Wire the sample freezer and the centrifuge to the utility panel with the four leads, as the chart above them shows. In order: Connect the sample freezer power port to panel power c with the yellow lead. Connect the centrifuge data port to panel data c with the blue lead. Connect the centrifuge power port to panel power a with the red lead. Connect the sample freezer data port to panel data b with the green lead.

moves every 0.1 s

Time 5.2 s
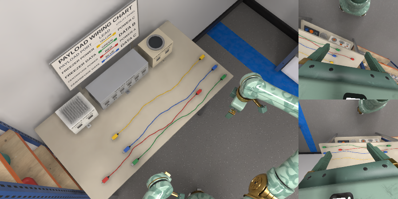C570 R594767343499600501444500417110e652710299 L511790259500600500444500417110e482739193

hold
B501499500
B503496499
R500500500 L500500500 B506493497
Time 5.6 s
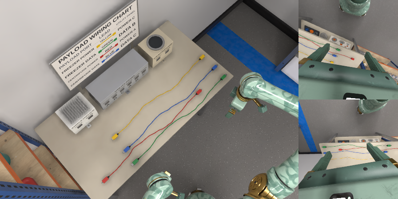C570 R595767344500600501444501417110e652710300 L511790260500600500444500417110e482739194

B509489495
B513485494
B516481493
B518478491
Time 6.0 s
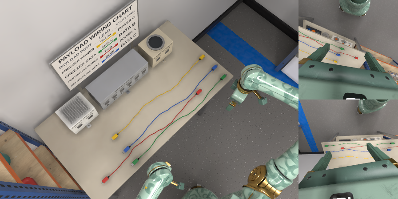C570 R596767353500600501442500419110e653710307 L511790270500600500443500418110e481739203

B521476490
B523473489
B525470488
B527468487
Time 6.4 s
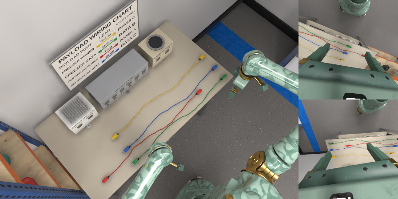C570 R600767368500600501439500421110e655710319 L512790288500600500440500420110e480739222

B528467487
B529465487
B529464486
B530464486
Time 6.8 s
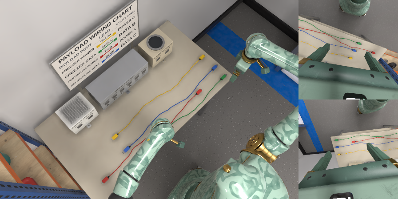C570 R605767387500600501436500423110e659710335 L514790311500600499437500422110e479739245

B530464486
B529465486
B528466486
B527467487
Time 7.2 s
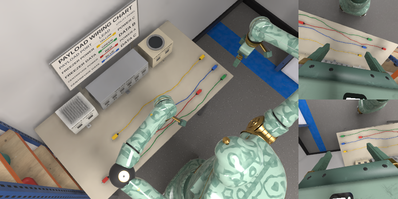C570 R612767405500600501433500426110e662710352 L518790333500600499434500425110e479739269

B526469488
B525471488
B522474489
B520476491
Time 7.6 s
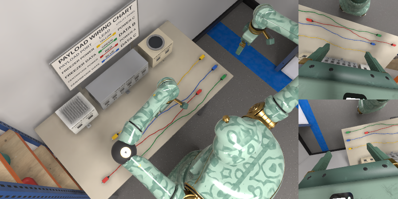C570 R617767420500600501431500428110e666710365 L521790351500600499431500427110e481739289

B517479492
B514483493
B511487495
B508491496
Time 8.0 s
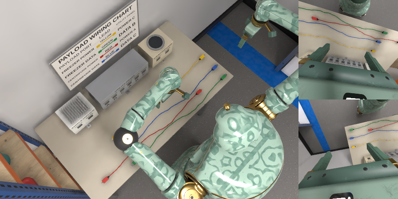C570 R620767428500600501429500429110e669710374 L523790361500600499430500429110e482739301

B505494498
hold
hold
hold
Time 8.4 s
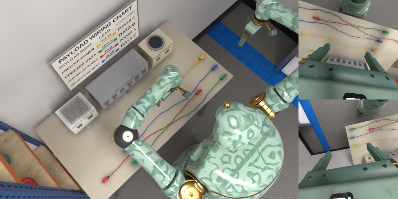C570 R621767429500600501429500429110e669710375 L523790362500600499430500429110e482739303

hold
hold
hold
R500503500e499503500 L500504500e502494498
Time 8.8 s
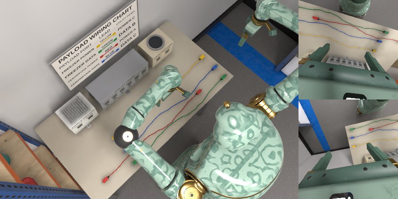C570 R621767429500600501429500429110e669710375 L523790362500600499430500429110e482739303

R499511500e498511501 L500512500e504490497
R499520500e498520502 L499520500499500500500e504494498
R500525501e500525502 L499524500e503501499
R500524500e500525501 L500524500e502504500
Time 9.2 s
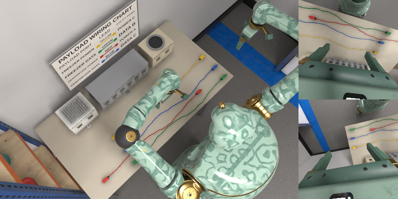C570 R620775430500600501429500429110e669717376 L523798362500600499430499429110e483737302

R501518499e500523499 L501519499e501505500
R502510498e500516498 L501510498e502501498
R501503498 L501502498e503495497
hold
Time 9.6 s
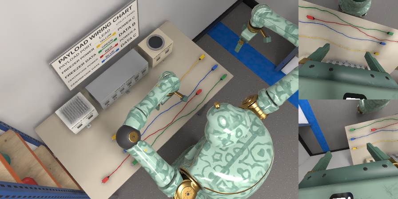C570 R621780429500600501429500429110e669724375 L523803362500600499430500429110e484738302

hold
hold
hold
R501500500
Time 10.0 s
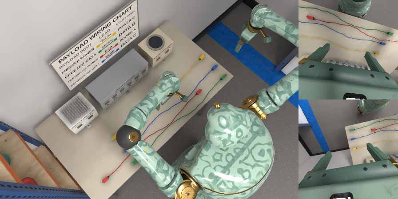C570 R621780429500600501429500429110e669724375 L523803362500600499430500429110e484737302

R504503500
R510509502499499501500
R516517504497498501500e514518507
R522525506496497501500e518527511
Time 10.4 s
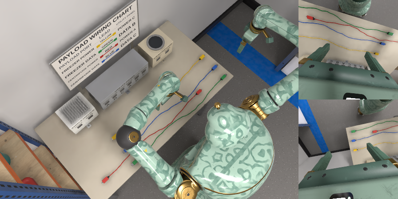C570 R624784430499600499430498428110e672728376 L523803362500600499430500429110e484737302

R524535507495496501500e520535513
R522545506494493501500e519542516
R517554504492490500500e516548520
R510562503492486499500e511554525
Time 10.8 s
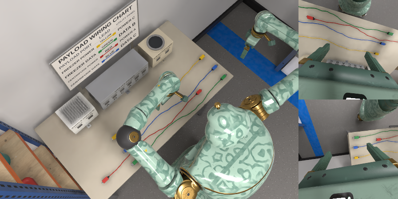C570 R633802433498599490438490422110e680745383 L523803362500600499430500429110e484737302

R499567502492481498500e503559530
R487567500492476497500e493559533
R475564499494472496500e482555535
R465559500497468494500e470551537
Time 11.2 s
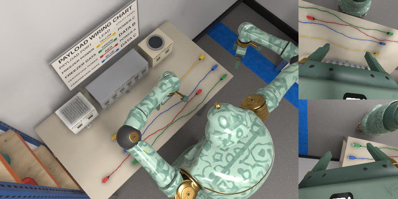C570 R627833434509597479471482406110e678769396 L523803362500600499430499429110e484737302

R457550503500465492500e461546538
R452539505502462491500e453535536
R448525509506461490500e445522534
R448514513510462488500e445512529
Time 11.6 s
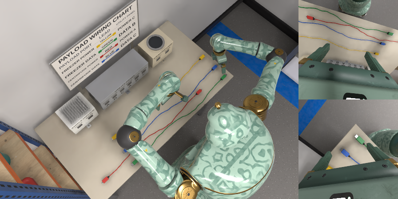C570 R606848437531595494521487403110e659784411 L523803362500600499430499429110e484737302

R450505515512464488500e444504524 L500499499501500500500
R453495517514467488500e447496519
R457488517515470488500e452491514
R462484516514475489500e457488510
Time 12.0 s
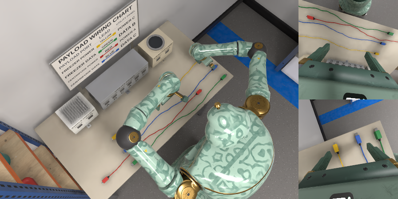C570 R587845444542586529561497421110e637783420 L523803362500600500430500429110e484737302

R469484514512480491500e466489506 L500500500
R477486511510485493500e476491503
R485489506507490495500e484493501
R493493503504495498500e492496501
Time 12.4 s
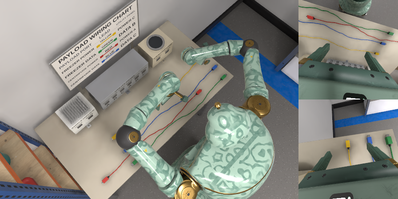C570 R579840447543577547575499433110e625779421 L523803362500600500430500429110e484737302

hold
hold
hold
hold
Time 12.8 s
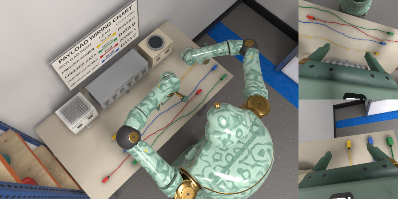C570 R578840448542577549576500434110e625779421 L523803362500600500430500429110e484737302

hold
R500501499500500500460 L494505497499502500460
R500501499500500500460 L488510494497505500460
R500502499500500500460 L484513492495509500460
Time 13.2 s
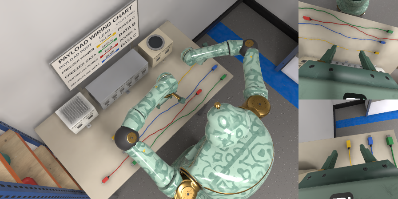C570 R578840448542577549576500434070e625779421 L520806360500600497426498432070e482739301

R500502500500500500462 L483513491494513500461
R500503500 L481515490493515501500
R500503499 L479516490492517501500
R500503499 L478516489491518501500
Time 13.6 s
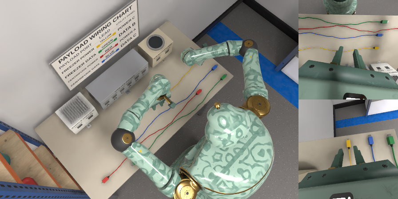C570 R578841448542577549576500434032e625780421 L513811357498599488415492449032e479745301

R501503500 L478516489491518501500
R501504500 L478516489491517500500
R500504499 L478516489491517500500
R500503499 L477515489491517501500
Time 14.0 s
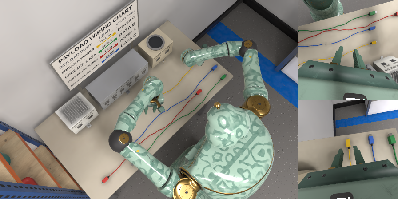C570 R578843448542577548576500434032e624781421 L502819352493596474404487477032e476751301

R500503499 L476515489491518501500
R501503500 L477515490492518501500
R500503500 L477515490492518501500
R500503500 L476515490491518501500
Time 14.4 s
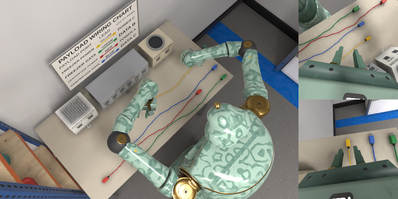C570 R578845448542577548576500434032e624782421 L493825348486593467401485501032e473757301

R500504499 L477515489491517501500
R500504499 L477515490492517501500
R500503499 L476514490492517501500
R501503500 L476515490491518501500e494519496
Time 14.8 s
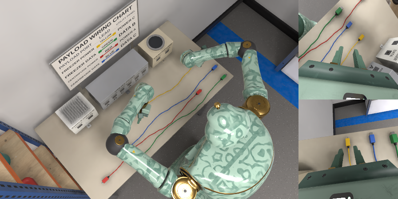C570 R578847448542577548576500434032e624783421 L482832343474588459406487531032e471763300

R501503500 L477515491491518501500
R500503500 L478516491492518501500
R500503499 L477516491492518501500
R500503499 L478517492491517501500
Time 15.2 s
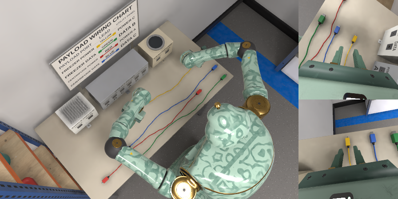C570 R578848448542577549576500434032e624783421 L472839339463582456418492556032e469771298

R501503499 L480518493491517501500
R501503500 L484518494493516500500
R500502500 L487517495494513500500
R500501499 L492515497496509501500
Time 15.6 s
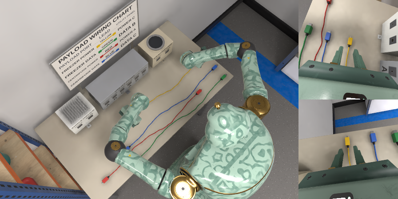C570 R578850448542577548575500434032e624784421 L465847336454577456431500572032e467780296

R500501499 L496513498498506501500
L499507499499503500500
hold
L500500500
hold
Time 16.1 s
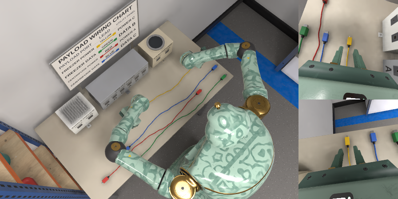C570 R578850447542577548576500434032e623784421 L464850336452576457434501575032e468783296

R501500501 L499500499
R504502505500501500500 L495501496
R508504509500503500500 L490504492500498500500
R511508513500504500500 L486508489500497500500e495511488
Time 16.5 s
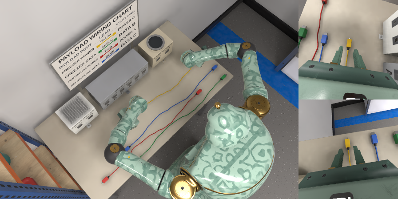C570 R580851450543577547574500432032e624785421 L462851334453576456433501574032e467784294

R512512516501505500500 L484512488500497500500
R512515516501504500500 L484516487500497501500
R511517513500503500500 L486518488501497501500
R509516509 L491516492
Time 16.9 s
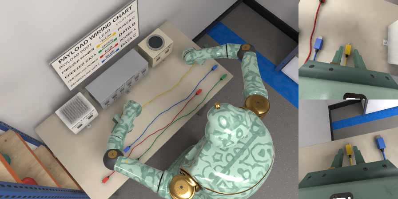C570 R585858457546577545570500428032e625788420 L455858329454576455430500571032e465790289

R505514505 L495513495
R503510502 L498510497
R501506501 L499506499
L500503500
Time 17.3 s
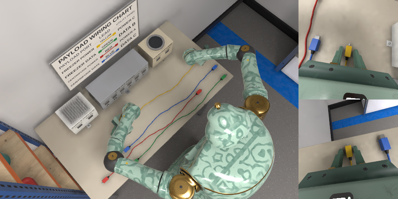C570 R586861458546576545570500428032e625790420 L454862328454576455430500571032e465793287

hold
hold
L500499500
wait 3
L500499501
hold
hold
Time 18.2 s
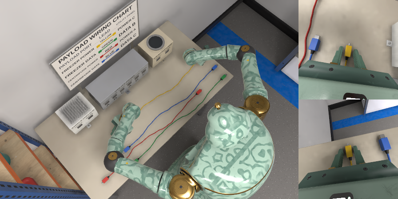C570 R586861458546576545570500428031e625790420 L454862328454576455430500571032e465793287

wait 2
L500501500
L500502500
L500503500
L501502500
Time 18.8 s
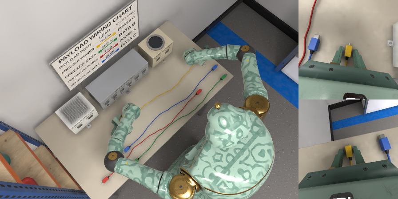C570 R586861458546576545570500428031e625790420 L454863328454576455430500571032e465794287

L501502500
L500502500
L500503500
hold
L500502500
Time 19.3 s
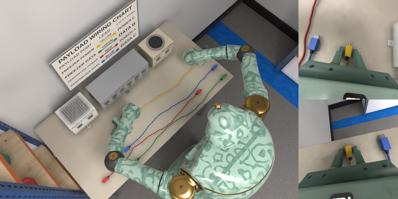C570 R586861458546576545570500428032e625790420 L454863328454576454430500571032e465794288

hold
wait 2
R500501500500500499468 L500501500500500500468
hold
hold
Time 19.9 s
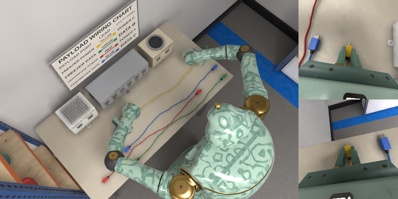C570 R585861458547576546570500428017e625791420 L454863328454576454430500571017e465794288

hold
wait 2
R500493499 L500493500
R499484498499499500500 L499485500500501500500
R492473495500495501500 L498479500500506500500
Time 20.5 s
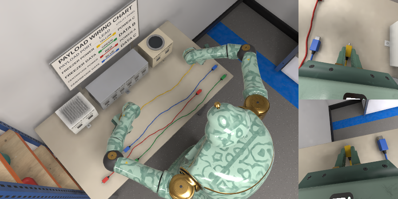C570 R585857457546576546571500430017e626789420 L454859329453576455431500572017e465792287

R485467490500491500500 L498478500500511500500
R474466482500486500500 L496479500500515500500
R464470476500483500500 L494480501500518500500
R458476471500481499500 L493481501500519500500
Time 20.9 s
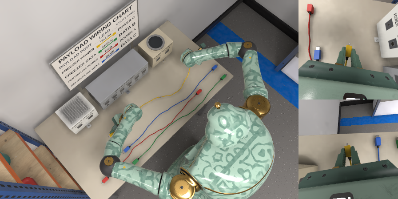C570 R575845451536576554583501444017e625784421 L452851329446576465447500585017e462788282

R456482468500481499500 L492481500500519501500
R455487467500481500500 L491482500500519501500
R455490467500481500500 L489483499500519500500
R454492466500481500500 L487485498500519500500
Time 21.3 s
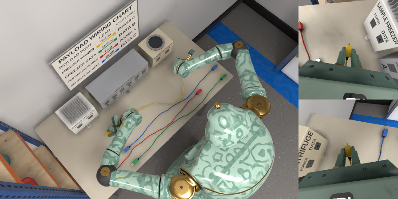C570 R554839435519576563596499472017e613781421 L448843329438577484475500597017e459787272

R453494465500480501500 L486486497501519501500
R453496465499480501500 L485489497501518501500
R453497464499481500500 L484491496500519501500
R453498465500481500500 L483493496500519501500
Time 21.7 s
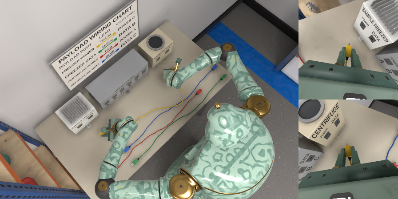C570 R534837420501576565600499500017e599782418 L441839328435576501502500600017e458789259

R453499464500480501500 L482495496500519500500
R453501464500480501500 L483497496500519500500
R452502465500480501500 L483500496500520501500
R452502466500480501500 L483502497501520501500
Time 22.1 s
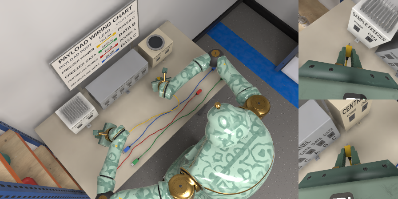C570 R514837405482576563596499528017e585786412 L434838326438576519530501595017e459788246

R452504465500480501500 L483505498501519500500
R452505466500480501500 L484506500500519500500
R452507466500480501500 L484508501500519500500
R451509468500481501500 L486510502500520500500
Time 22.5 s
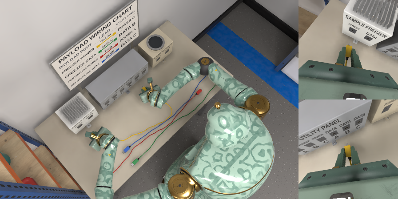C570 R493840391466576555584499554017e573791403 L426842326446576535555501584017e461788236

R451512471499481501500 L486511503501519500500
R457515480499484501500 L486513506501516500500
R464517489500489501500 L486516508500512500500
R475515499500494501500 L489516509500507500500
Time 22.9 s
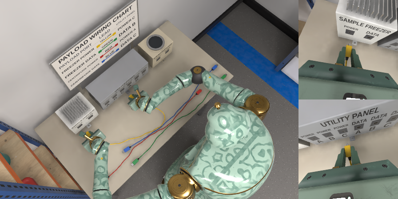C570 R478845383457576548573499568017e564795393 L421846328453576546570500571017e462789234

R486512504 L492512508
R495507505 L496506505
hold
hold
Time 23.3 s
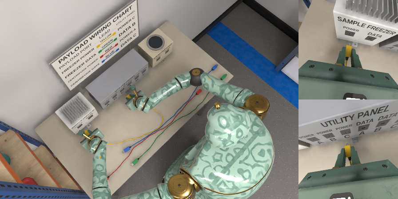C570 R474849384455576547572500570017e562797391 L419850330455576547572500569017e461790237

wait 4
R501499501
hold
hold
hold
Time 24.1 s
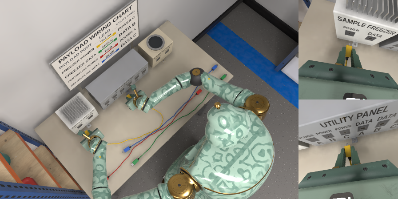C570 R474849385455576547572500569017e563797391 L419850330455576547572500570017e461790237

R496498504 L495501503
R491497509 L489502507
R488497513500500501500 L486502511
R487498515 L486501513
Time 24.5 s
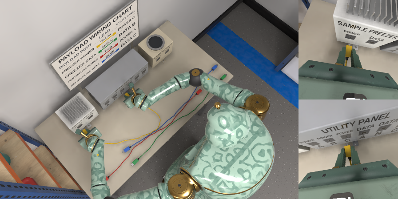C570 R471848387455576547572500569017e562796390 L416851332455576547572500570017e461791240

R490499512 L490499510
R494499507 L494498507
R496499504 L495498504
R496499504 L496500504
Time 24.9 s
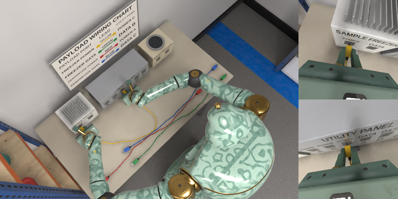C570 R468848391455576547572500569017e560796388 L412851336455576547572500569017e460792244

L496500504
hold
hold
hold
R496499504 L496500504
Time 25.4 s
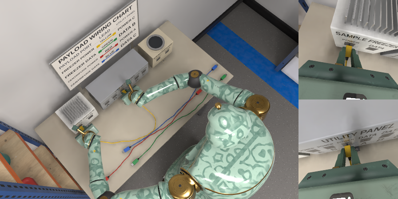C570 R467848392455576547572500569017e560796388 L411851336455576546572500570017e460792245

R494499506 L494500506
R493499507 L493500508
R493499507 L491500509
R493499507
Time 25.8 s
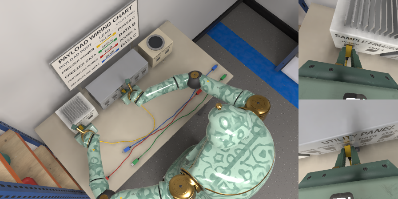C570 R466848392456577546572500569017e559796387 L410851337455577546572500570017e460792247

hold
L494501506
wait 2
R498499502 L497501504
R500499500 L499501501
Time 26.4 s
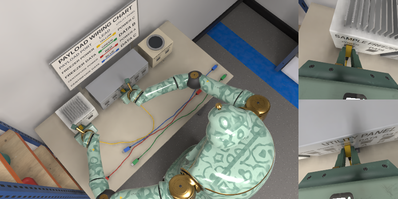C570 R466848393456577546572500569017e559796387 L410851337455577546572500569017e459792247

R501499499 L500500500
R502499498 L501500499
L501500499
hold
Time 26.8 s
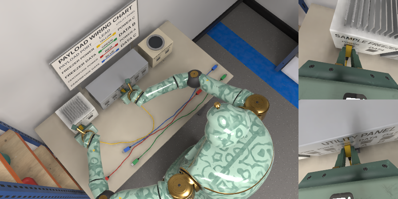C570 R466848393454576547572500569017e560796388 L410851337455576547572500569017e460792246

hold
R501499499
hold
hold
R501499499 L502500499
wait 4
R501499499500500500515 L502500499500500499515
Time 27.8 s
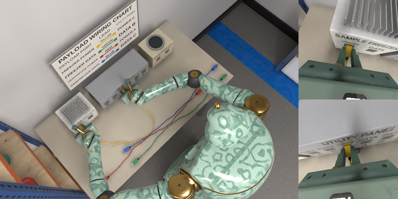C570 R466848393455576547572500569017e560796388 L410851337454575547572500570017e460792246

hold
hold
hold
R501498500 L501497499
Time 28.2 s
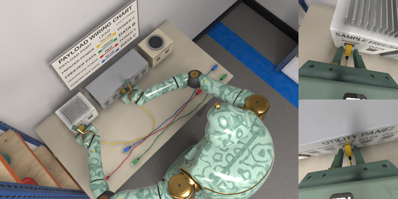C570 R466848393455576547572500569032e560796388 L411851337455576547572500570032e460792245

R503490497 L502490497
R508482494500501500500 L505483494500499500500
R519477495500505500500 L510479491500494500500
R530478497500509500500 L515480489500489500500
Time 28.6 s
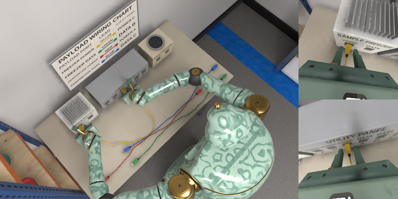C570 R470842391456576548574500568032e562794391 L413845335453576546569499572032e460790242

R542481504500514499500 L519482488500485500500
R551485509500518499500 L522485488500482500500
R555490514500520499500 L524488489499481500500
R556493516500521499500e521490521 L525491490499480500500
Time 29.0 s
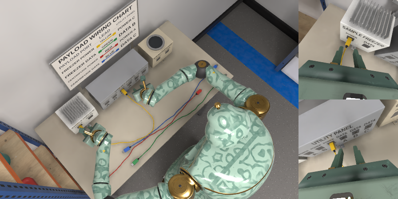C570 R489836394467576557587501549032e570791400 L421839330444576533551500586032e460788241

R556496517500521499500 L526494491500480499500
R556497518500521499500 L527496491500480499500
R556499519500521499500 L528497491500480500500
R556500519500521498500 L529498492499480500500
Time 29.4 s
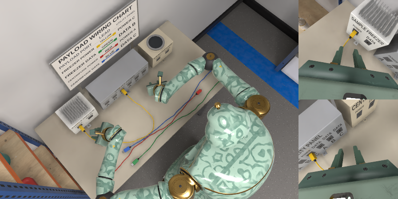C570 R512834401484576563597502523032e579786409 L433837327437576516524499597032e459788246

R556501519500521498500 L529500493499480499500
R556502519500521499500 L529501493499480499500
R555502519500521499500 L529502493499480500500
R555503519500521499500 L530503493499480500500
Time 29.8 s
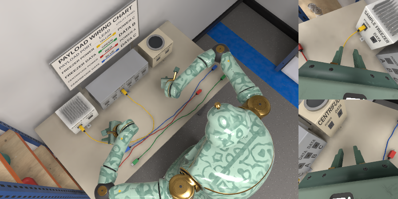C570 R535835409503576565600501494032e590778415 L445837324435576498496500600032e458788256

R555504519500521499500 L531504494500480499500
R556504519499521499500 L531505494500480499500
R555505519499522499500e536494509 L530506494499480499500
R554506519500521499500 L530506494499480499500
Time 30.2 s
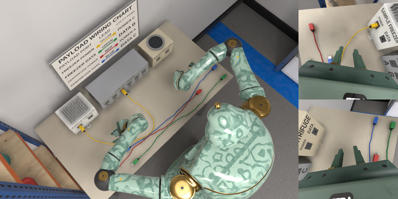C570 R557837417521577561594501466032e605773419 L457839322438576481469499595032e458782269

R554507519500521499500 L530507494499480499500
R554508519500521499500 L530508494499480499500
R554510518500521499500 L530509495499480499500
R551512517500520499500 L529510496499480499500
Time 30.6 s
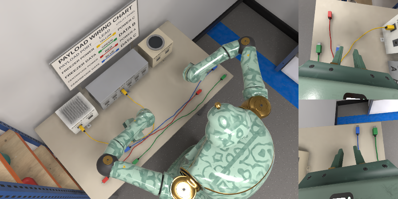C570 R577840425536576553582501443032e621773421 L468842320445576466447500585032e462775283

R545513516500517500500 L525512496500482500500
R536513513500514500500 L519513497500486500500
R524512508500509499500 L513513498500490499500
R513511504500505499500 L508512499500494499500
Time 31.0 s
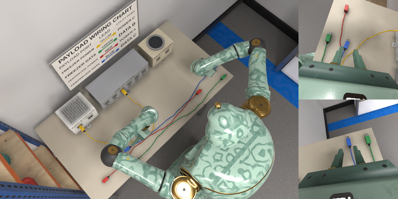C570 R595846431548577542566500425032e633776420 L478847319455576453427500569032e465775291

R506507502 L504507499500497499500
hold
hold
hold
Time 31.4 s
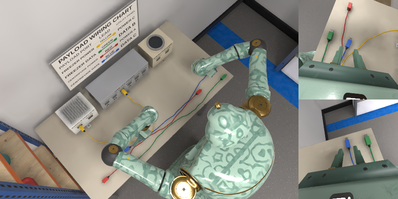C570 R596848432549576542565500424032e634777420 L479849319457577452426500567032e465776292

L500500500
hold
R500499499
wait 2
R500500500 L499500499500501500495
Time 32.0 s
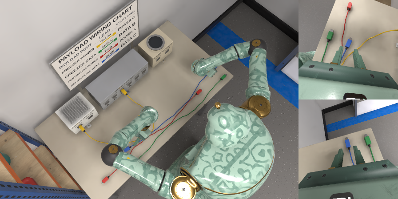C570 R596848432549576542565500424032e634777420 L479849319457577452426501567031e465776291

R505505504500499500500 L496503494500505500500
R510511509500497500500 L492508488500509501500
R513519512500496500500 L488515485501513501500
R514523513500496501500 L486520485501515500500
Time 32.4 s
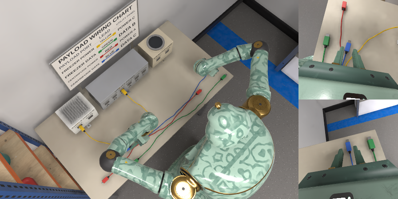C570 R600854436548576543568500426032e638780419 L475854314450577459436500577027e463780286

R512522510500497501500 L488520488500511500500e494525477
R508518507 L493517493
R504513504 L497513496
R502509501 L499508498
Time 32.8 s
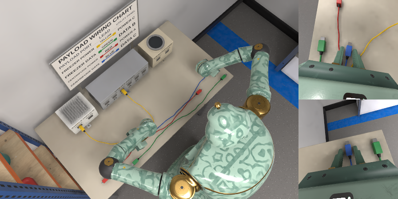C570 R603861439547577544569500428032e641784419 L472860311448576462442500581027e461788280

L499504499
L500501500
hold
R500501499500500500468 L501499500500500500473
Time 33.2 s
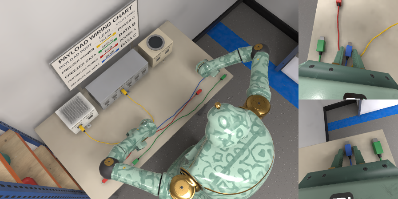C570 R603862439546576545569501428032e641784418 L472862311448576462442500581027e461789279

hold
R501501499
hold
hold
hold
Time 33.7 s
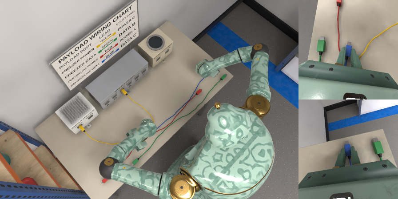C570 R603862439546576545569501428017e640784419 L472862311448576462442500581017e461789279

R500493500499500500500 L499492501
R499485501499499500500 L499484503500501500500
R495478503500494500500 L499475508500505500500
R492475504500489500500 L500470514500509500500
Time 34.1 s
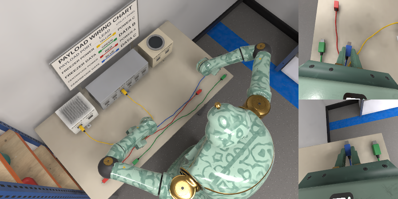C570 R601855440544577547573500432017e642782418 L472854313446577465446500584017e461784280

R489475505500484500500 L503468523500513501500
R487476505500482500500 L507470531500516501500e505486517
R484478505501481500500 L510475537500517501500
R481480504501481500500 L512481540500517500500
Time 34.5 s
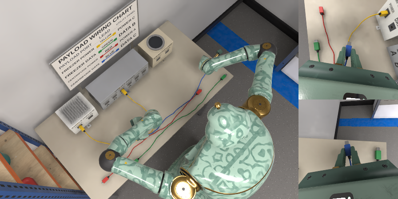C570 R596846442532576556587500450017e647780417 L474843325440576476463500593017e463778286

R477482504500481500500 L515485541500517500500e511492525
R476484504500481500500 L516488542501518500500e513496525
R474487503500481501500 L517490543501518500500e512504522
R473490502500481501500 L518493543501518500500e512512520
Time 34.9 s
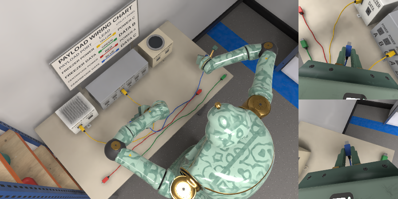C570 R585839443513576563598500479017e647778417 L481838345436576494491500600017e468776297

R471492502500481501500 L518495543501518501500e513517520
R471494501500481500500 L519496543501518501500e513521518
R471496500500481500500 L519498543501518500500
R470497500500481501500 L519498543501518500500
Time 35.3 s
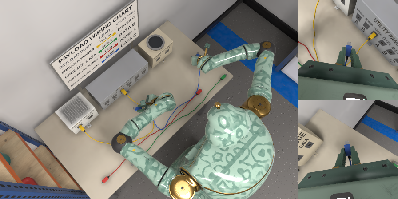C570 R572837444496576565600500507017e645778418 L489836364436576510516501599017e474784305

R471499500500481501500 L519500543501518500500
R471501500500481501500 L520501543501518500500
R471503500500481501500 L519502543502518500500
R471504500500481501500 L519504543502518501500
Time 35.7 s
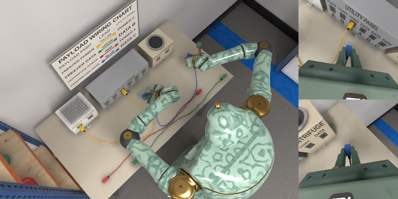C570 R560838444478576561594500533017e642779418 L497837382441576526541500591017e481793312

R472506501500480501500 L519506543501518501500e521519512
R473508501500480501500 L518507543501518500500e520514512
R474510502500481501500 L516509543502518500500
R475511503500482501500 L513512543502518500500
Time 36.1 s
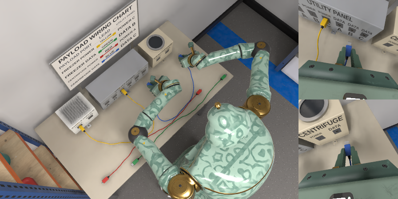C570 R548841445462576553581500558017e639781419 L504841400449576540562501578017e490799318

R476514506500484501500 L508515538501515500500
R479516507500488501500 L503517531501510500500
R485515508500493500500 L498515521501505500500
R490511507 L495512513
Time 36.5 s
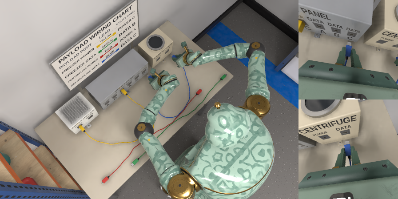C570 R540847448454576547571500570017e635783420 L504847412454576546571501570017e497799322

R495506504 L495506505501501499500
hold
R501500500
L500500499
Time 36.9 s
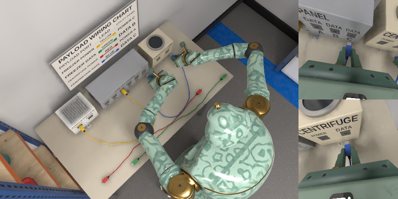C570 R539849449454576547572500570017e633784420 L503848413455576547572499570017e497800322

hold
hold
L500500499
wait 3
R497498503 L498501504
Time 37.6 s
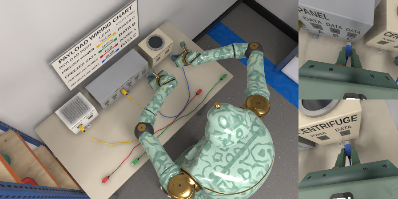C570 R539849449454576547572500570017e633784420 L503848413455576547572500570017e497800322

R493497507 L495502508
R491497509 L493501511
R490498509 L491500512
R492499507 L492499509
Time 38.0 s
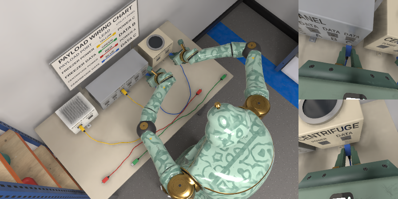C570 R536848452455576547572500570017e630784421 L500849417455576547572500570017e500799324

R495499505 L495499506
R496499504 L496499504
R496499504 L496499504500500501500
R497499503
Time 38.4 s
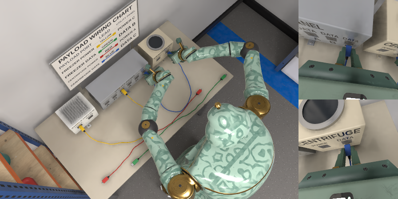C570 R534848454455576547572500570017e627784421 L498849419455576547572500570017e502798325

hold
hold
R496499504 L496499504
R494499507 L494499506
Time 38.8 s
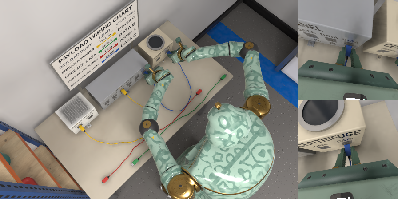C570 R533848455455576547572500570017e627784421 L498849420455576546572500570017e503798326

R492499508 L493499507
R491499509 L491499509
hold
hold
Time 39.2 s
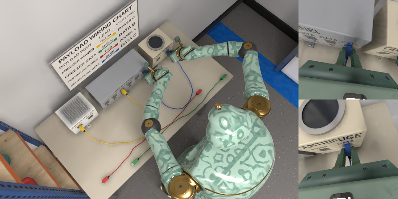C570 R533848456455577546572500570017e625784421 L497849421455577545572501570017e505797327

hold
R497499503 L497499503
R499499501 L499499500
R501499499 L501499499
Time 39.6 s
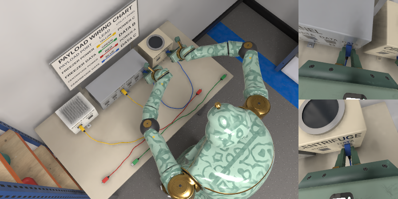C570 R533848456455576547572500570017e626784421 L497849421455576546572500570017e504798326

R501499498 L502499498
R501499498
hold
hold
R501499498500500500515 L501499498500500500515
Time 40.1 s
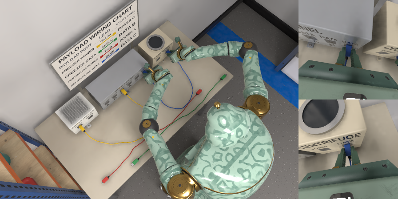C570 R533848456455576547572500570017e626784421 L497849421454576547572500570017e503798326

hold
hold
hold
R502495499 L501495499
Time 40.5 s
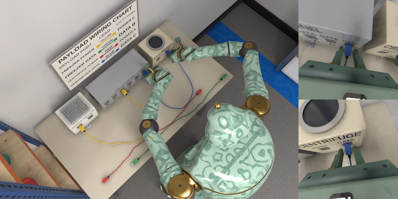C570 R533848455455576547572500570032e626784421 L497849421454576547572500570032e503798326

R504487497e505491500 L503487496
R506481492500503500500 L505480489500498500500
R509479488500506500500 L504477479500495500500
R512482485500511500500 L499480466500491500500
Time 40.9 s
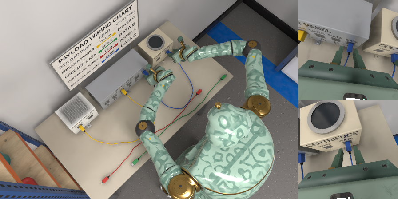C570 R536841452457576550576500565032e629781421 L499841414452576545569500573032e499796324

R514484482500515500500 L493483454500486500500e471500483
R514487479500517500500 L488488447500483500500e472501481
R514490478500517500500 L485491445499482500500
R515493477500517499500 L483494444499481499500
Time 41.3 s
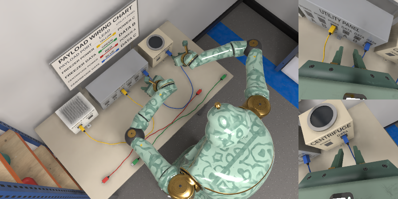C570 R542836443469575558589501546032e629779421 L494836393444576533550499587032e487797315

R515495476500518499500 L482497444499481500500
R514496476500518499500 L481498445499481500500
R514497475500518500500 L481499445499482500500e475483479
R514498474500518500500e480491501 L481501444498482500500e474467480
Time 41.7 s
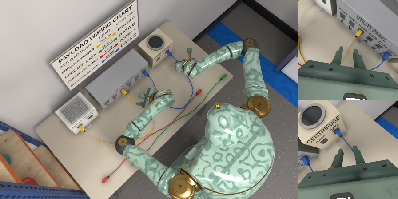C570 R548835433485576564598501522032e624777421 L487836370437575519527498596032e476795305

R514500474500518499500 L481502443498481500500e477463480
R514500475500518499500 L480502444498481499500
R514501474499518499500 L480503444499481499500
R513502474499518499500 L480503445499481499500
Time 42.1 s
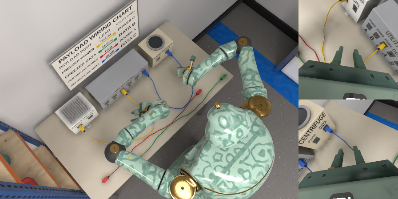C570 R554835423501576565600501497032e615773421 L479837347435576502501498600032e467782295

R513503473500518499500 L480503444499481500500
R513504473500518499500 L480504444498481500500
R513504473500518499500 L481505445499481499500e487489466
R513504473500518499500 L481506445499481499500e488493463
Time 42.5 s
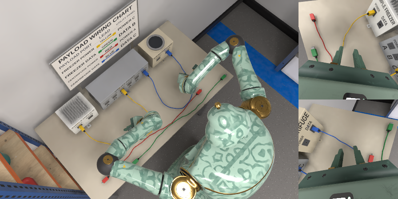C570 R559837412517576562596501473032e603767419 L471838324437576485476499597032e461775282

R513505473500518499500 L480506445499481499500e490497460
R513507473500518500500 L480506446499481500500
R513508473500518500500 L481508446499481500500
R512509473500518499500 L481510447499482500500
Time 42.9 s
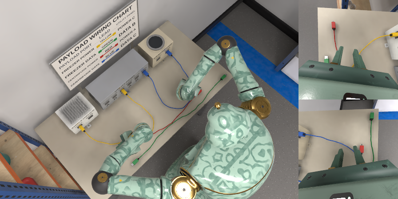C570 R564840402530576557588501452032e592762414 L464841305442576471454499589032e458774264

R510510474500518499500 L480510447499482500500
R509511476499517500500 L482512451500483500500
R509512480499515500500e489509496 L485513459500486500500
R507513485499511500500 L489513470499490500500
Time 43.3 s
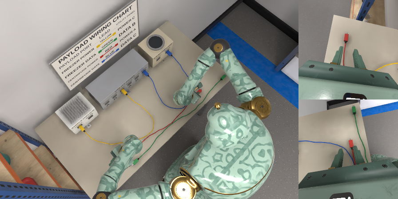C570 R568845391544576547572501431032e584763411 L456847283452577457433499575032e458777245

R504513491500507500500 L493511481500494500500
R502510495500504500500 L496509490500497500500
hold
hold
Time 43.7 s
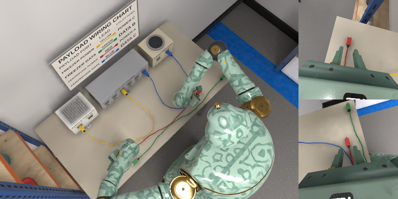C570 R569849389547576545569501427032e582766410 L454850279454577455430500572032e459779241

hold
hold
R504503504500499500500 L496503496
R508507508500498500500 L492506492
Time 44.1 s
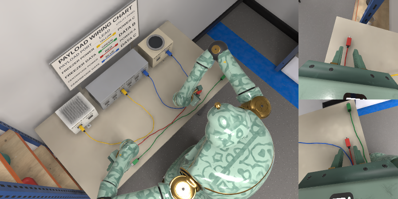C570 R570849391546576545569500428032e583767411 L453851278454576455430500572032e459780240

R512512511500497500500 L488510488
R513515512500497500500 L485514486
R513518512500497500500 L485518486500499500500
R511519511500497500500 L487519488
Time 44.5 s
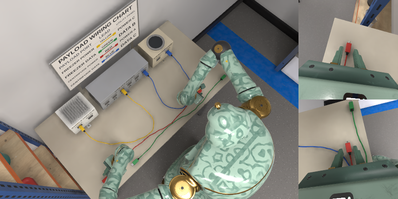C570 R575856396544576547572500431032e589772414 L447857273454576454430500571032e461783234

R509517508 L491517491
R506514505 L495514495
R503510502 L498510497
R501506501 L499507499
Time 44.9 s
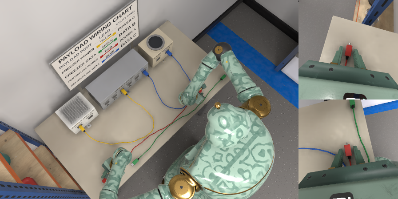C570 R577862398544576547573500432032e591777415 L445863270454576454430500571032e462785233

R500502500
hold
hold
R500501500499500500468 L501501500501500500468
hold
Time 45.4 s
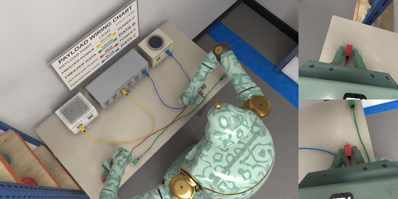C570 R577862398544576547573500432023e591777415 L445863270454576454430501571025e462785233

hold
hold
hold
hold
R499494501 L497494503500501500500
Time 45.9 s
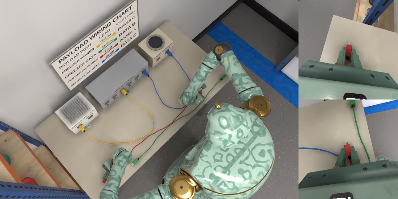C570 R577862398544577547573500432017e591777415 L445863270454577455430500571017e462785233

R497486504500499500500e505492502 L496485505500502500500
R493480507500494500500 L495476510500506501500
R492477508500489500500 L495471515500511501500
R489477510500485500500 L495470521500515501500
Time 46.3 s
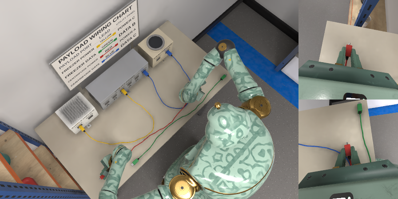C570 R574855400540577550578500438017e594772416 L443854275450576459436500577017e462783232

R487478511501483500500 L495472526500518500500
R486480512501482500500 L497476532500519500500
R485481514500482500500 L500479535500519501500
R484483514500482500500 L502483536500519501500
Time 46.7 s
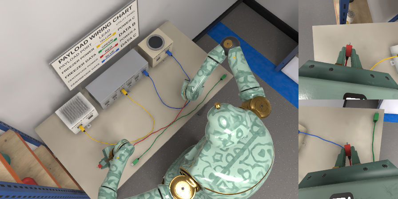C570 R567845406524577560593500463017e598768417 L442843289440576475462500593017e461780234

R482484515500481500500 L503486538500519501500
R480486515500481501500 L505489539500519500500
R480489515500481501500e520510505 L507491540501519500500
R479491516501482501500e521513506 L508493540501519500500
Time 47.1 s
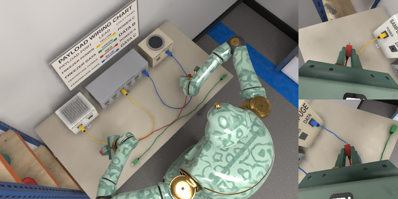C570 R559840413507577564599500489017e606769419 L444839306436576493489500599017e459780242

R479492516501482500500 L509494540501519501500
R478494516500481500500 L509496540500520501500
R477496516500481501500 L510498540500520500500
R477498516500481501500 L510500539501519500500
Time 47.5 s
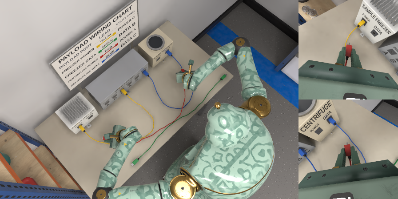C570 R549837420490576564599500516017e613774421 L447838323436576511517501599017e458781250

R477500515500481501500 L511501540501519500500
R477502514500481501500 L511502539501519500500
R478504515500482501500 L511503539501519500500
R478507514500481501500 L510505539501519500500
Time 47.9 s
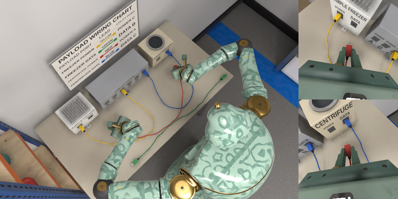C570 R540838426474576560591499541017e618778421 L451839340441576528543500590017e458783258

R479509513500481501500 L509506539500520500500
R480510513500481501500 L508509539500520500500
R480512513499482501500 L507512538501519500500
R481515513499485501500 L503515534501515500500e502506516
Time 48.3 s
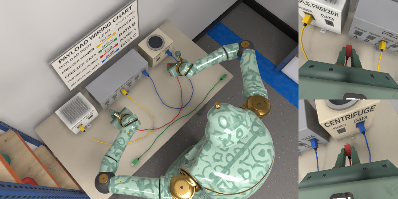C570 R531843432459576551577499563017e621781421 L454843356451576543566500575017e458786265

R483517512500488501500 L498517529501511500500
R487515511500493501500 L494515521501507500500
R491512508 L494512512
R495506503 L496506505
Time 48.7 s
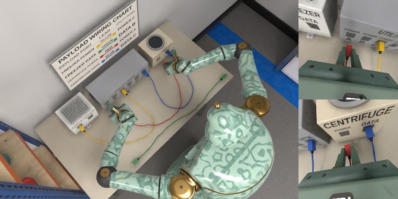C570 R526849436455576547572500570017e619784421 L452849365454576547572500569017e459789271

R498502500
hold
L500500499
R500499500 L499501499
R497498503 L496502502
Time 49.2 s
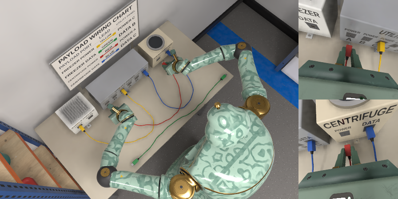C570 R526849436455576547572500570017e619785421 L452850365454575547572500570017e459789271

R493497507 L493503506
R490498510 L491502510
R489499510 L490501511
R492499508 L492499509
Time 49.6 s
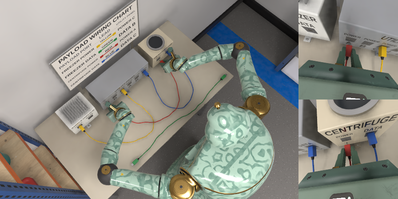C570 R522848439455576547572500570017e615785421 L448851368454576547572500570017e460790274

R495499506 L495499506
R496499504 L496499504
R496500505 L495499504
R497500504
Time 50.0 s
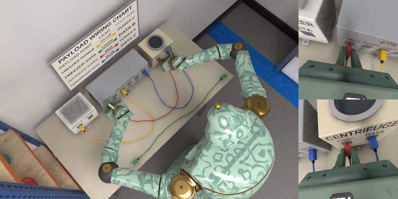C570 R520848442455576547572500570017e614785421 L446851370455576547572500569017e460790276

hold
hold
R497500505 L495499504
R495500506 L493499506
R494500507 L492499507
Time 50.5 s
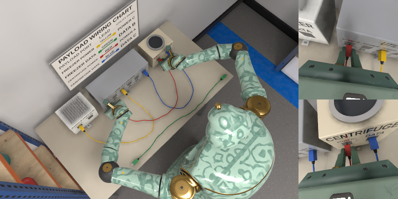C570 R520848442455576546572500570017e613785421 L446851371455576547572500569017e461790276

R493500508 L491499508501499501500
R493500508 L491499508
hold
hold
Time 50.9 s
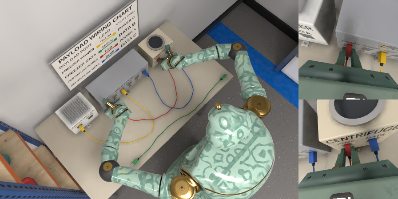C570 R519848443455576546572500570017e612785420 L445851371455577546572500570017e461789277

R498500503 L496499502
R500500501 L498499500
R501500499 L500499499
R502500498e501497500 L501499498
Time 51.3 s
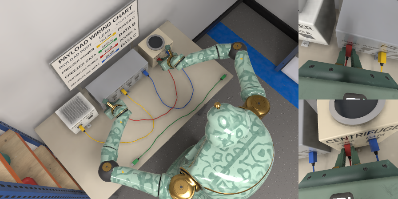C570 R519848443455576547572500570017e613785421 L445851371455576547572500570017e461790277

hold
hold
hold
R502500498500500500515 L501499498500500500515
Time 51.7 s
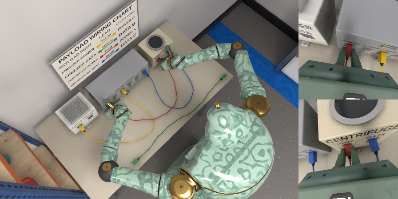C570 R519848443454575547572500570017e613784421 L445851371454576547572500570017e461790276

hold
hold
R501499500
R502495499 L501495498
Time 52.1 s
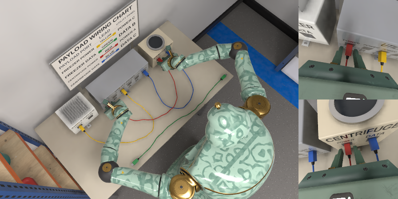C570 R519848442454575547572500570032e613784421 L445851371455576547572500570032e461790276

R504487496 L503487496
R509480493500503500500 L507480492500497500500
R515478490500508500500 L511479486500493500500
R522480489500513500500 L513480481500488500500
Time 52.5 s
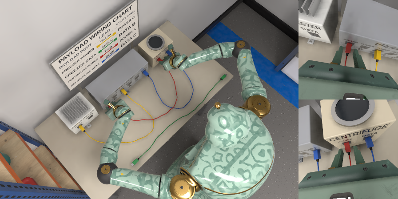C570 R523841440456575549575500566032e616781421 L448844368453576545568500573032e460786274

R528484488500517500500 L515484476499484500500
R533488489500519499500 L515487474499481500500
R535491489499521499500 L516491472499480500500
R536493489499521499500 L517494472500480500500
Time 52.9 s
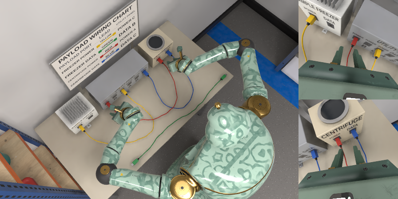C570 R536836435470576558590501545032e620778421 L454838357443576532548500588032e459783274

R537496489500521499500 L518495471500480500500e501489509
R537498490500521499500e503492500 L518497471499480499500
R537499490500521499500e502491500 L518498471499480499500
R538499489500521499500 L518499470499480500500
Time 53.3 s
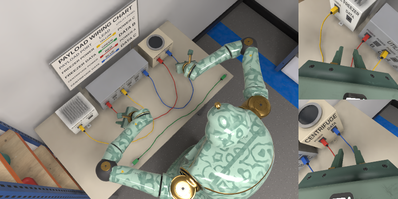C570 R549835432486576563598501520032e623775421 L461837347437576517526499597032e460779277

R538501489500521499500 L518500469499480500500
R538502490500521499500 L518501470499480500500
R538503490500521499500 L519502470499479499500
R538503490500521499500 L519503469499479499500
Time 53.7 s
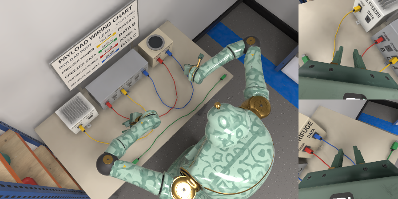C570 R567835427507576564599501488032e625772421 L470837334435576497494499600032e461772283

R538504489500521499500 L519504469499480500500
R538505489500521499500 L519505470499480500500
R538505490500521499500 L520505470499480499500
R537506489500521499500 L520506470499480499500
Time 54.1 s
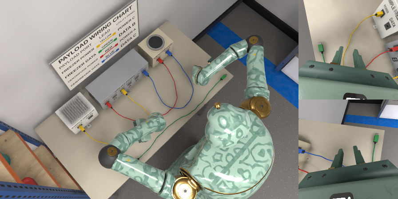C570 R580837423523576560593501463032e628769421 L477839323438576482470499595032e465764289

R537508489500521499500 L520507470499479499500e506494510
R537510489500521499500 L519509470499479499500
R536511490500521499500 L519511471499480499500
R533511490500519500500e518507498 L518511474499482500500
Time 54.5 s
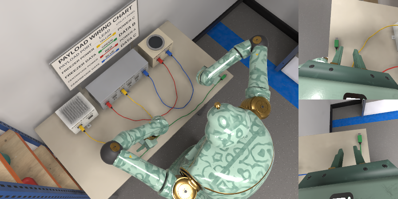C570 R597842419542576549576501435032e633769420 L486843309448577463442500581032e467762292

R528512491500517500500e517512498 L515512478499484500500
R521514493499513499500 L512513484500487499500
R514514496499509499500 L507514490500491499500
R508510498500505500500 L504511495500495500500
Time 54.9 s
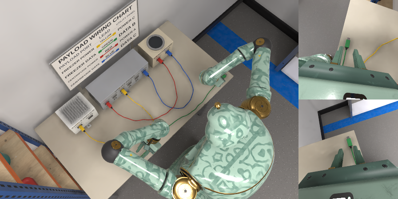C570 R606847416551577540562500421032e638773419 L491848303456577453427500569032e467765293

R504505498 L502505498500498500500
R501501499
hold
hold
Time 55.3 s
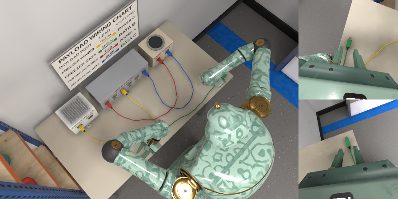C570 R607849416551577539560500420032e638774419 L491850302456576452426500567032e467766294

R504503503500498500500e508507498 L497503496
R509507506500496500500e517515495 L493507492500502500500
R513512507500494500500 L490512489500503500500
R514515509500493500500 L489515488500503500500
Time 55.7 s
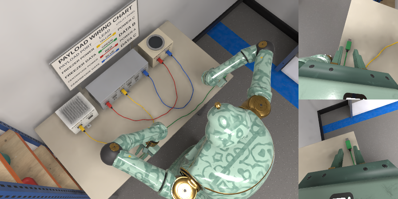C570 R610852418549577541564500423032e644778418 L489852299456576453428500569032e465769291

R513518510500493500500 L489518488500503500500
R511519509500495500500 L490519490e493519486
R508517506500497500500 L493517493e495518489
R505513503 L496514496
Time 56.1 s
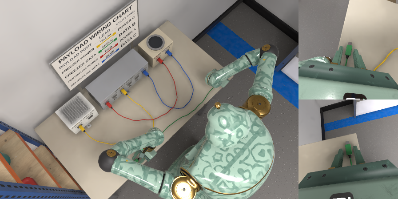C570 R614859422547576545569500428032e650782416 L485859295454576454429500571032e462776285

R502509501 L498509498
R501506501 L499506499
hold
hold
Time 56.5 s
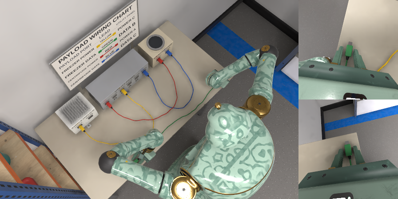C570 R615862422546576545570500429032e649783416 L484863295454576454430500571032e462779285

hold
R500502500500500500468 L500501500500500500468
hold
hold
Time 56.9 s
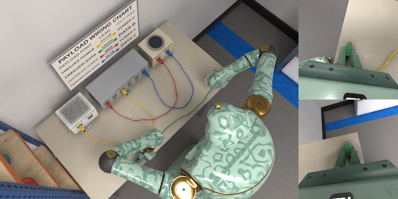C570 R615862423546576546570501429017e649783416 L484863295454576454429500571016e462778285

hold
hold
hold
R499495501 L498494502501501499500
R495487503499499500500 L495487505501502499500
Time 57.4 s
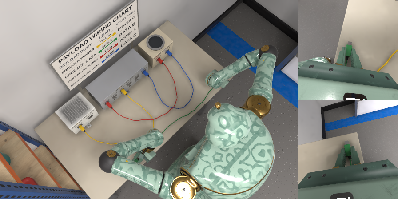C570 R615861423546576545570500429017e649783416 L484862295454576455430500571017e462778285

R486476507500495500500 L491480508500506500500
R479470508500490500500 L489477510500511501500
R468469508500485500500 L486476513500515501500
R460471506500482500500 L484477515500518501500
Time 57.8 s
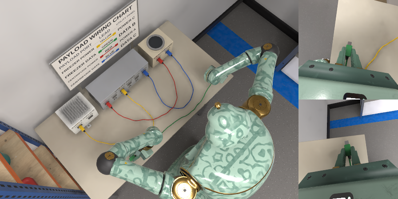C570 R606850426539577551579500439017e648779417 L479853299448576462441500580017e461771282

R454475502500481500500 L483479516500519500500
R452480498500481500500 L482481516500519500500e495496480
R451484495501481500500 L481483518501519501500e494502477
R450488493500481501500 L480485519501519501500e494502476
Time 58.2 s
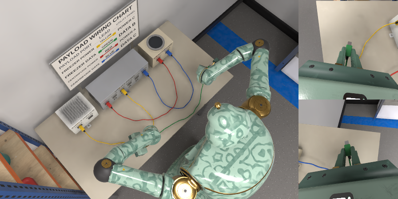C570 R586841425525576560593500463017e635776420 L471845306440577477465500594017e459768274

R449490491500481501500 L480486519500519501500e494504475
R449492490500481501500 L479487519500519501500
R449494488500480501500 L478490519501519501500
R449496487500480500500 L478492519501519501500
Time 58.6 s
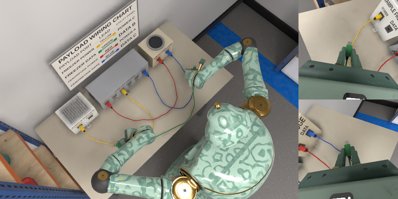C570 R565838421507576564599500489017e620776421 L462840314436576494492500600017e458771264

R449498486500481501500 L478493520501520501500
R449499485500481501500 L477495520501520500500
R449500485500480501500 L477497520501519500500
R449501485500480501500 L477499520501519500500
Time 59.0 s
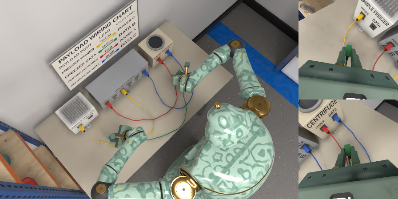C570 R543837415489576564599499517017e607779420 L452838323437576512519500598017e457775253

R450503484500480501500 L478502519501520500500
R450504484500480501500 L479503519501520501500
R450505484500480501500 L480505519501520501500
R450507485500481501500 L480507519501519500500
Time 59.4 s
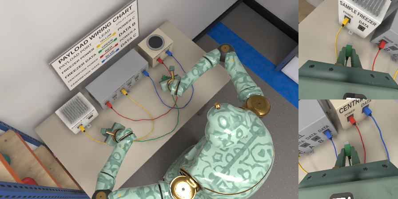C570 R522838408472576559590499544017e595784417 L443839330442576529546501589017e458778247

R450510486500481501500 L481510519501519500500
R451512488499481501500 L482513519501519500500
R457516493499484501500e483510490 L483515518501516500500
R464517499500488502500 L484517517501513500500
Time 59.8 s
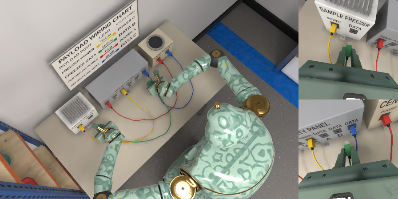C570 R501844403459576550576499565017e586789412 L435845338451576543567501574017e458780246

R476516504500493502500 L488515514
R487512507500497501500 L492512510500503499500
R496507506 L497507506
hold
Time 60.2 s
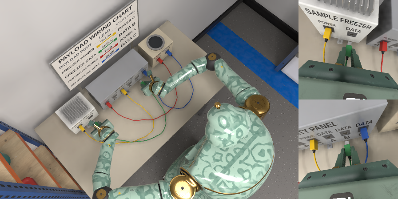C570 R494849405454576547572500570017e583792410 L430850343455576546572500569017e458782249

hold
hold
L500500500
hold
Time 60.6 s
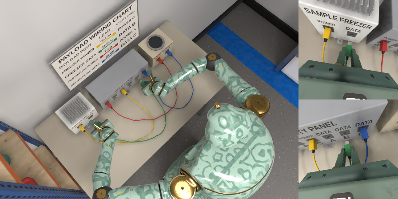C570 R494849405454576547572500570017e583792410 L430850343455576547572500570017e458782250

hold
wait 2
R497498504 L498500504
R493497507 L495501508
R490497509 L492501511
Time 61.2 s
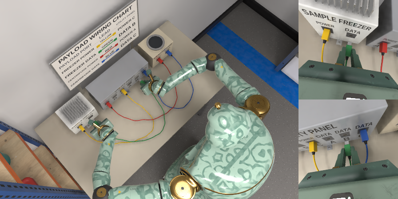C570 R493848407455576547572500569017e583791409 L429850344455576547572500569017e458782252

R490498510 L491500511501499500500
R492498508 L493499509
R495499506 L495499506
R496499504 L496499504
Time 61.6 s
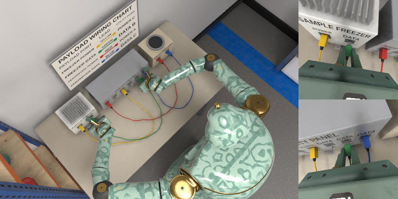C570 R489848410455576547572500570017e581791408 L426850348455576547571500570017e458782255

R497499504 L496499503
R497498504 L497500503
hold
hold
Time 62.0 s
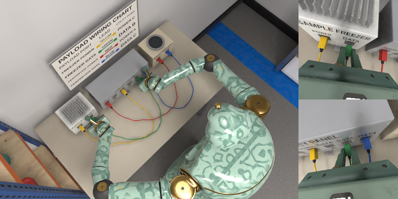C570 R488848411455576546572500570017e580791408 L425850349455576547571500570017e458782256

hold
hold
R497498504 L497500503
R495498506 L495500505
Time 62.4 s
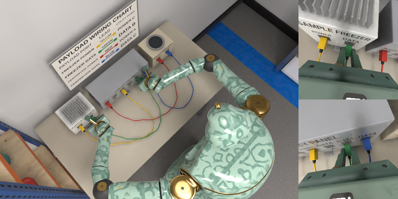C570 R488848411455576546572500570017e580791408 L425850349455576547571500570017e458783257

R493498508 L493500507
R492498510 L492500509
R492498510 L492500508
hold
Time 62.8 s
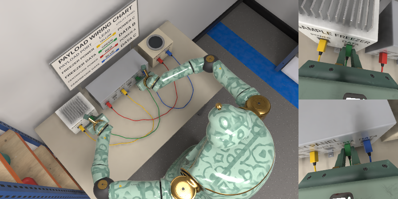C570 R487848412456577546572500570017e579791407 L424850350455576546572500570017e458782259

L495500505501500501500
hold
R495498506
R497498504 L497500503
R500498502 L499500501
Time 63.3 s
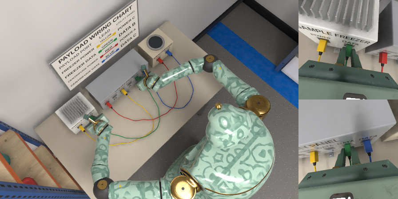C570 R487848412456577546572500570017e579791407 L424850350455576546572500570017e458782258

R501498500 L501500499
R502498499 L502500498
hold
hold
R501499499500500500500
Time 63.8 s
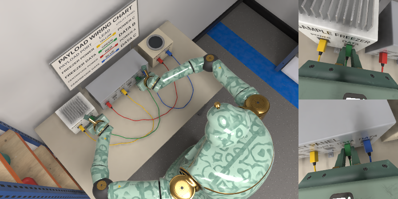C570 R487848412455576546572500570017e580791408 L424850350454575547572500570017e457783257

hold
hold
hold
R501499499
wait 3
R501499499500500500515 L502499498499500500515
hold
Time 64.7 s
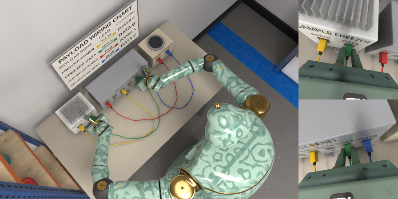C570 R487848412455576546572500570025e580792408 L424851350454576547572500570032e458783257

hold
hold
hold
R502494499 L502494499
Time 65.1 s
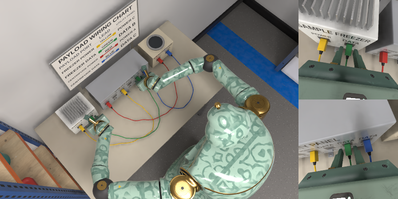C570 R487848412455576546572500570032e580792408 L424850350454576546572500570032e458783257

R505485496501500500523 L504486496500500500523
R508477493 L507478493
R510474490 L509474490
R513470487 L513470486
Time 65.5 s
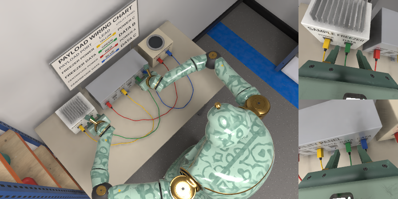C570 R491839409455576547572500570055e582787410 L427841347454576547572500570055e457779253

R516466483500501500500 L516467482
R520464479 L520465479
R522466477 L522466477
R521470478 L521470477
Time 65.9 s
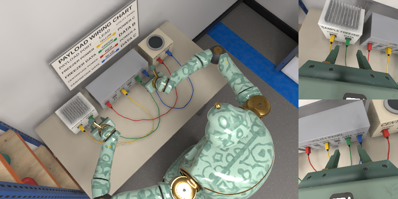C570 R499825400454575547572500569055e585779412 L436827338454576547572500570055e459774243

R519475480 L519476479500500500500
R515482484 L515482484
R511488488 L511488488
R507493493 L506493493
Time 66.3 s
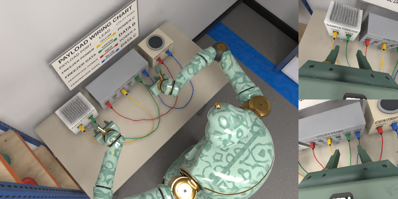C570 R505818394454575547572500569055e586773413 L441821332454575547572500570055e461771235

hold
L501499500
hold
hold
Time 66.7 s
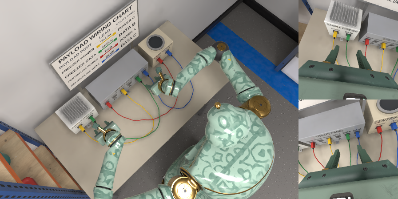C570 R505818394455576547572500569055e586772413 L442820332455576547572500570055e461771234

hold
hold
R500499499 L500499500
hold
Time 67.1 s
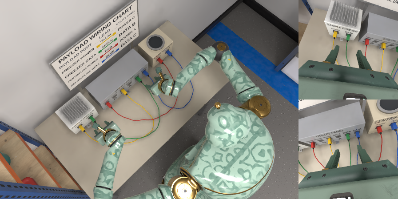C570 R505818394455576547572500569055e586772413 L442820332455576547572500570055e461771234

hold
hold
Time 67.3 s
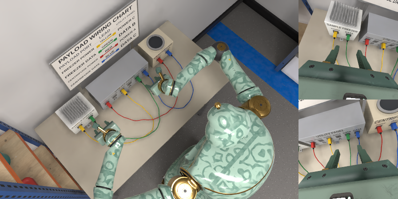C570 R505818394455576547572500569055e586772413 L442820332455576547572500570055e461771234

L501499500
done
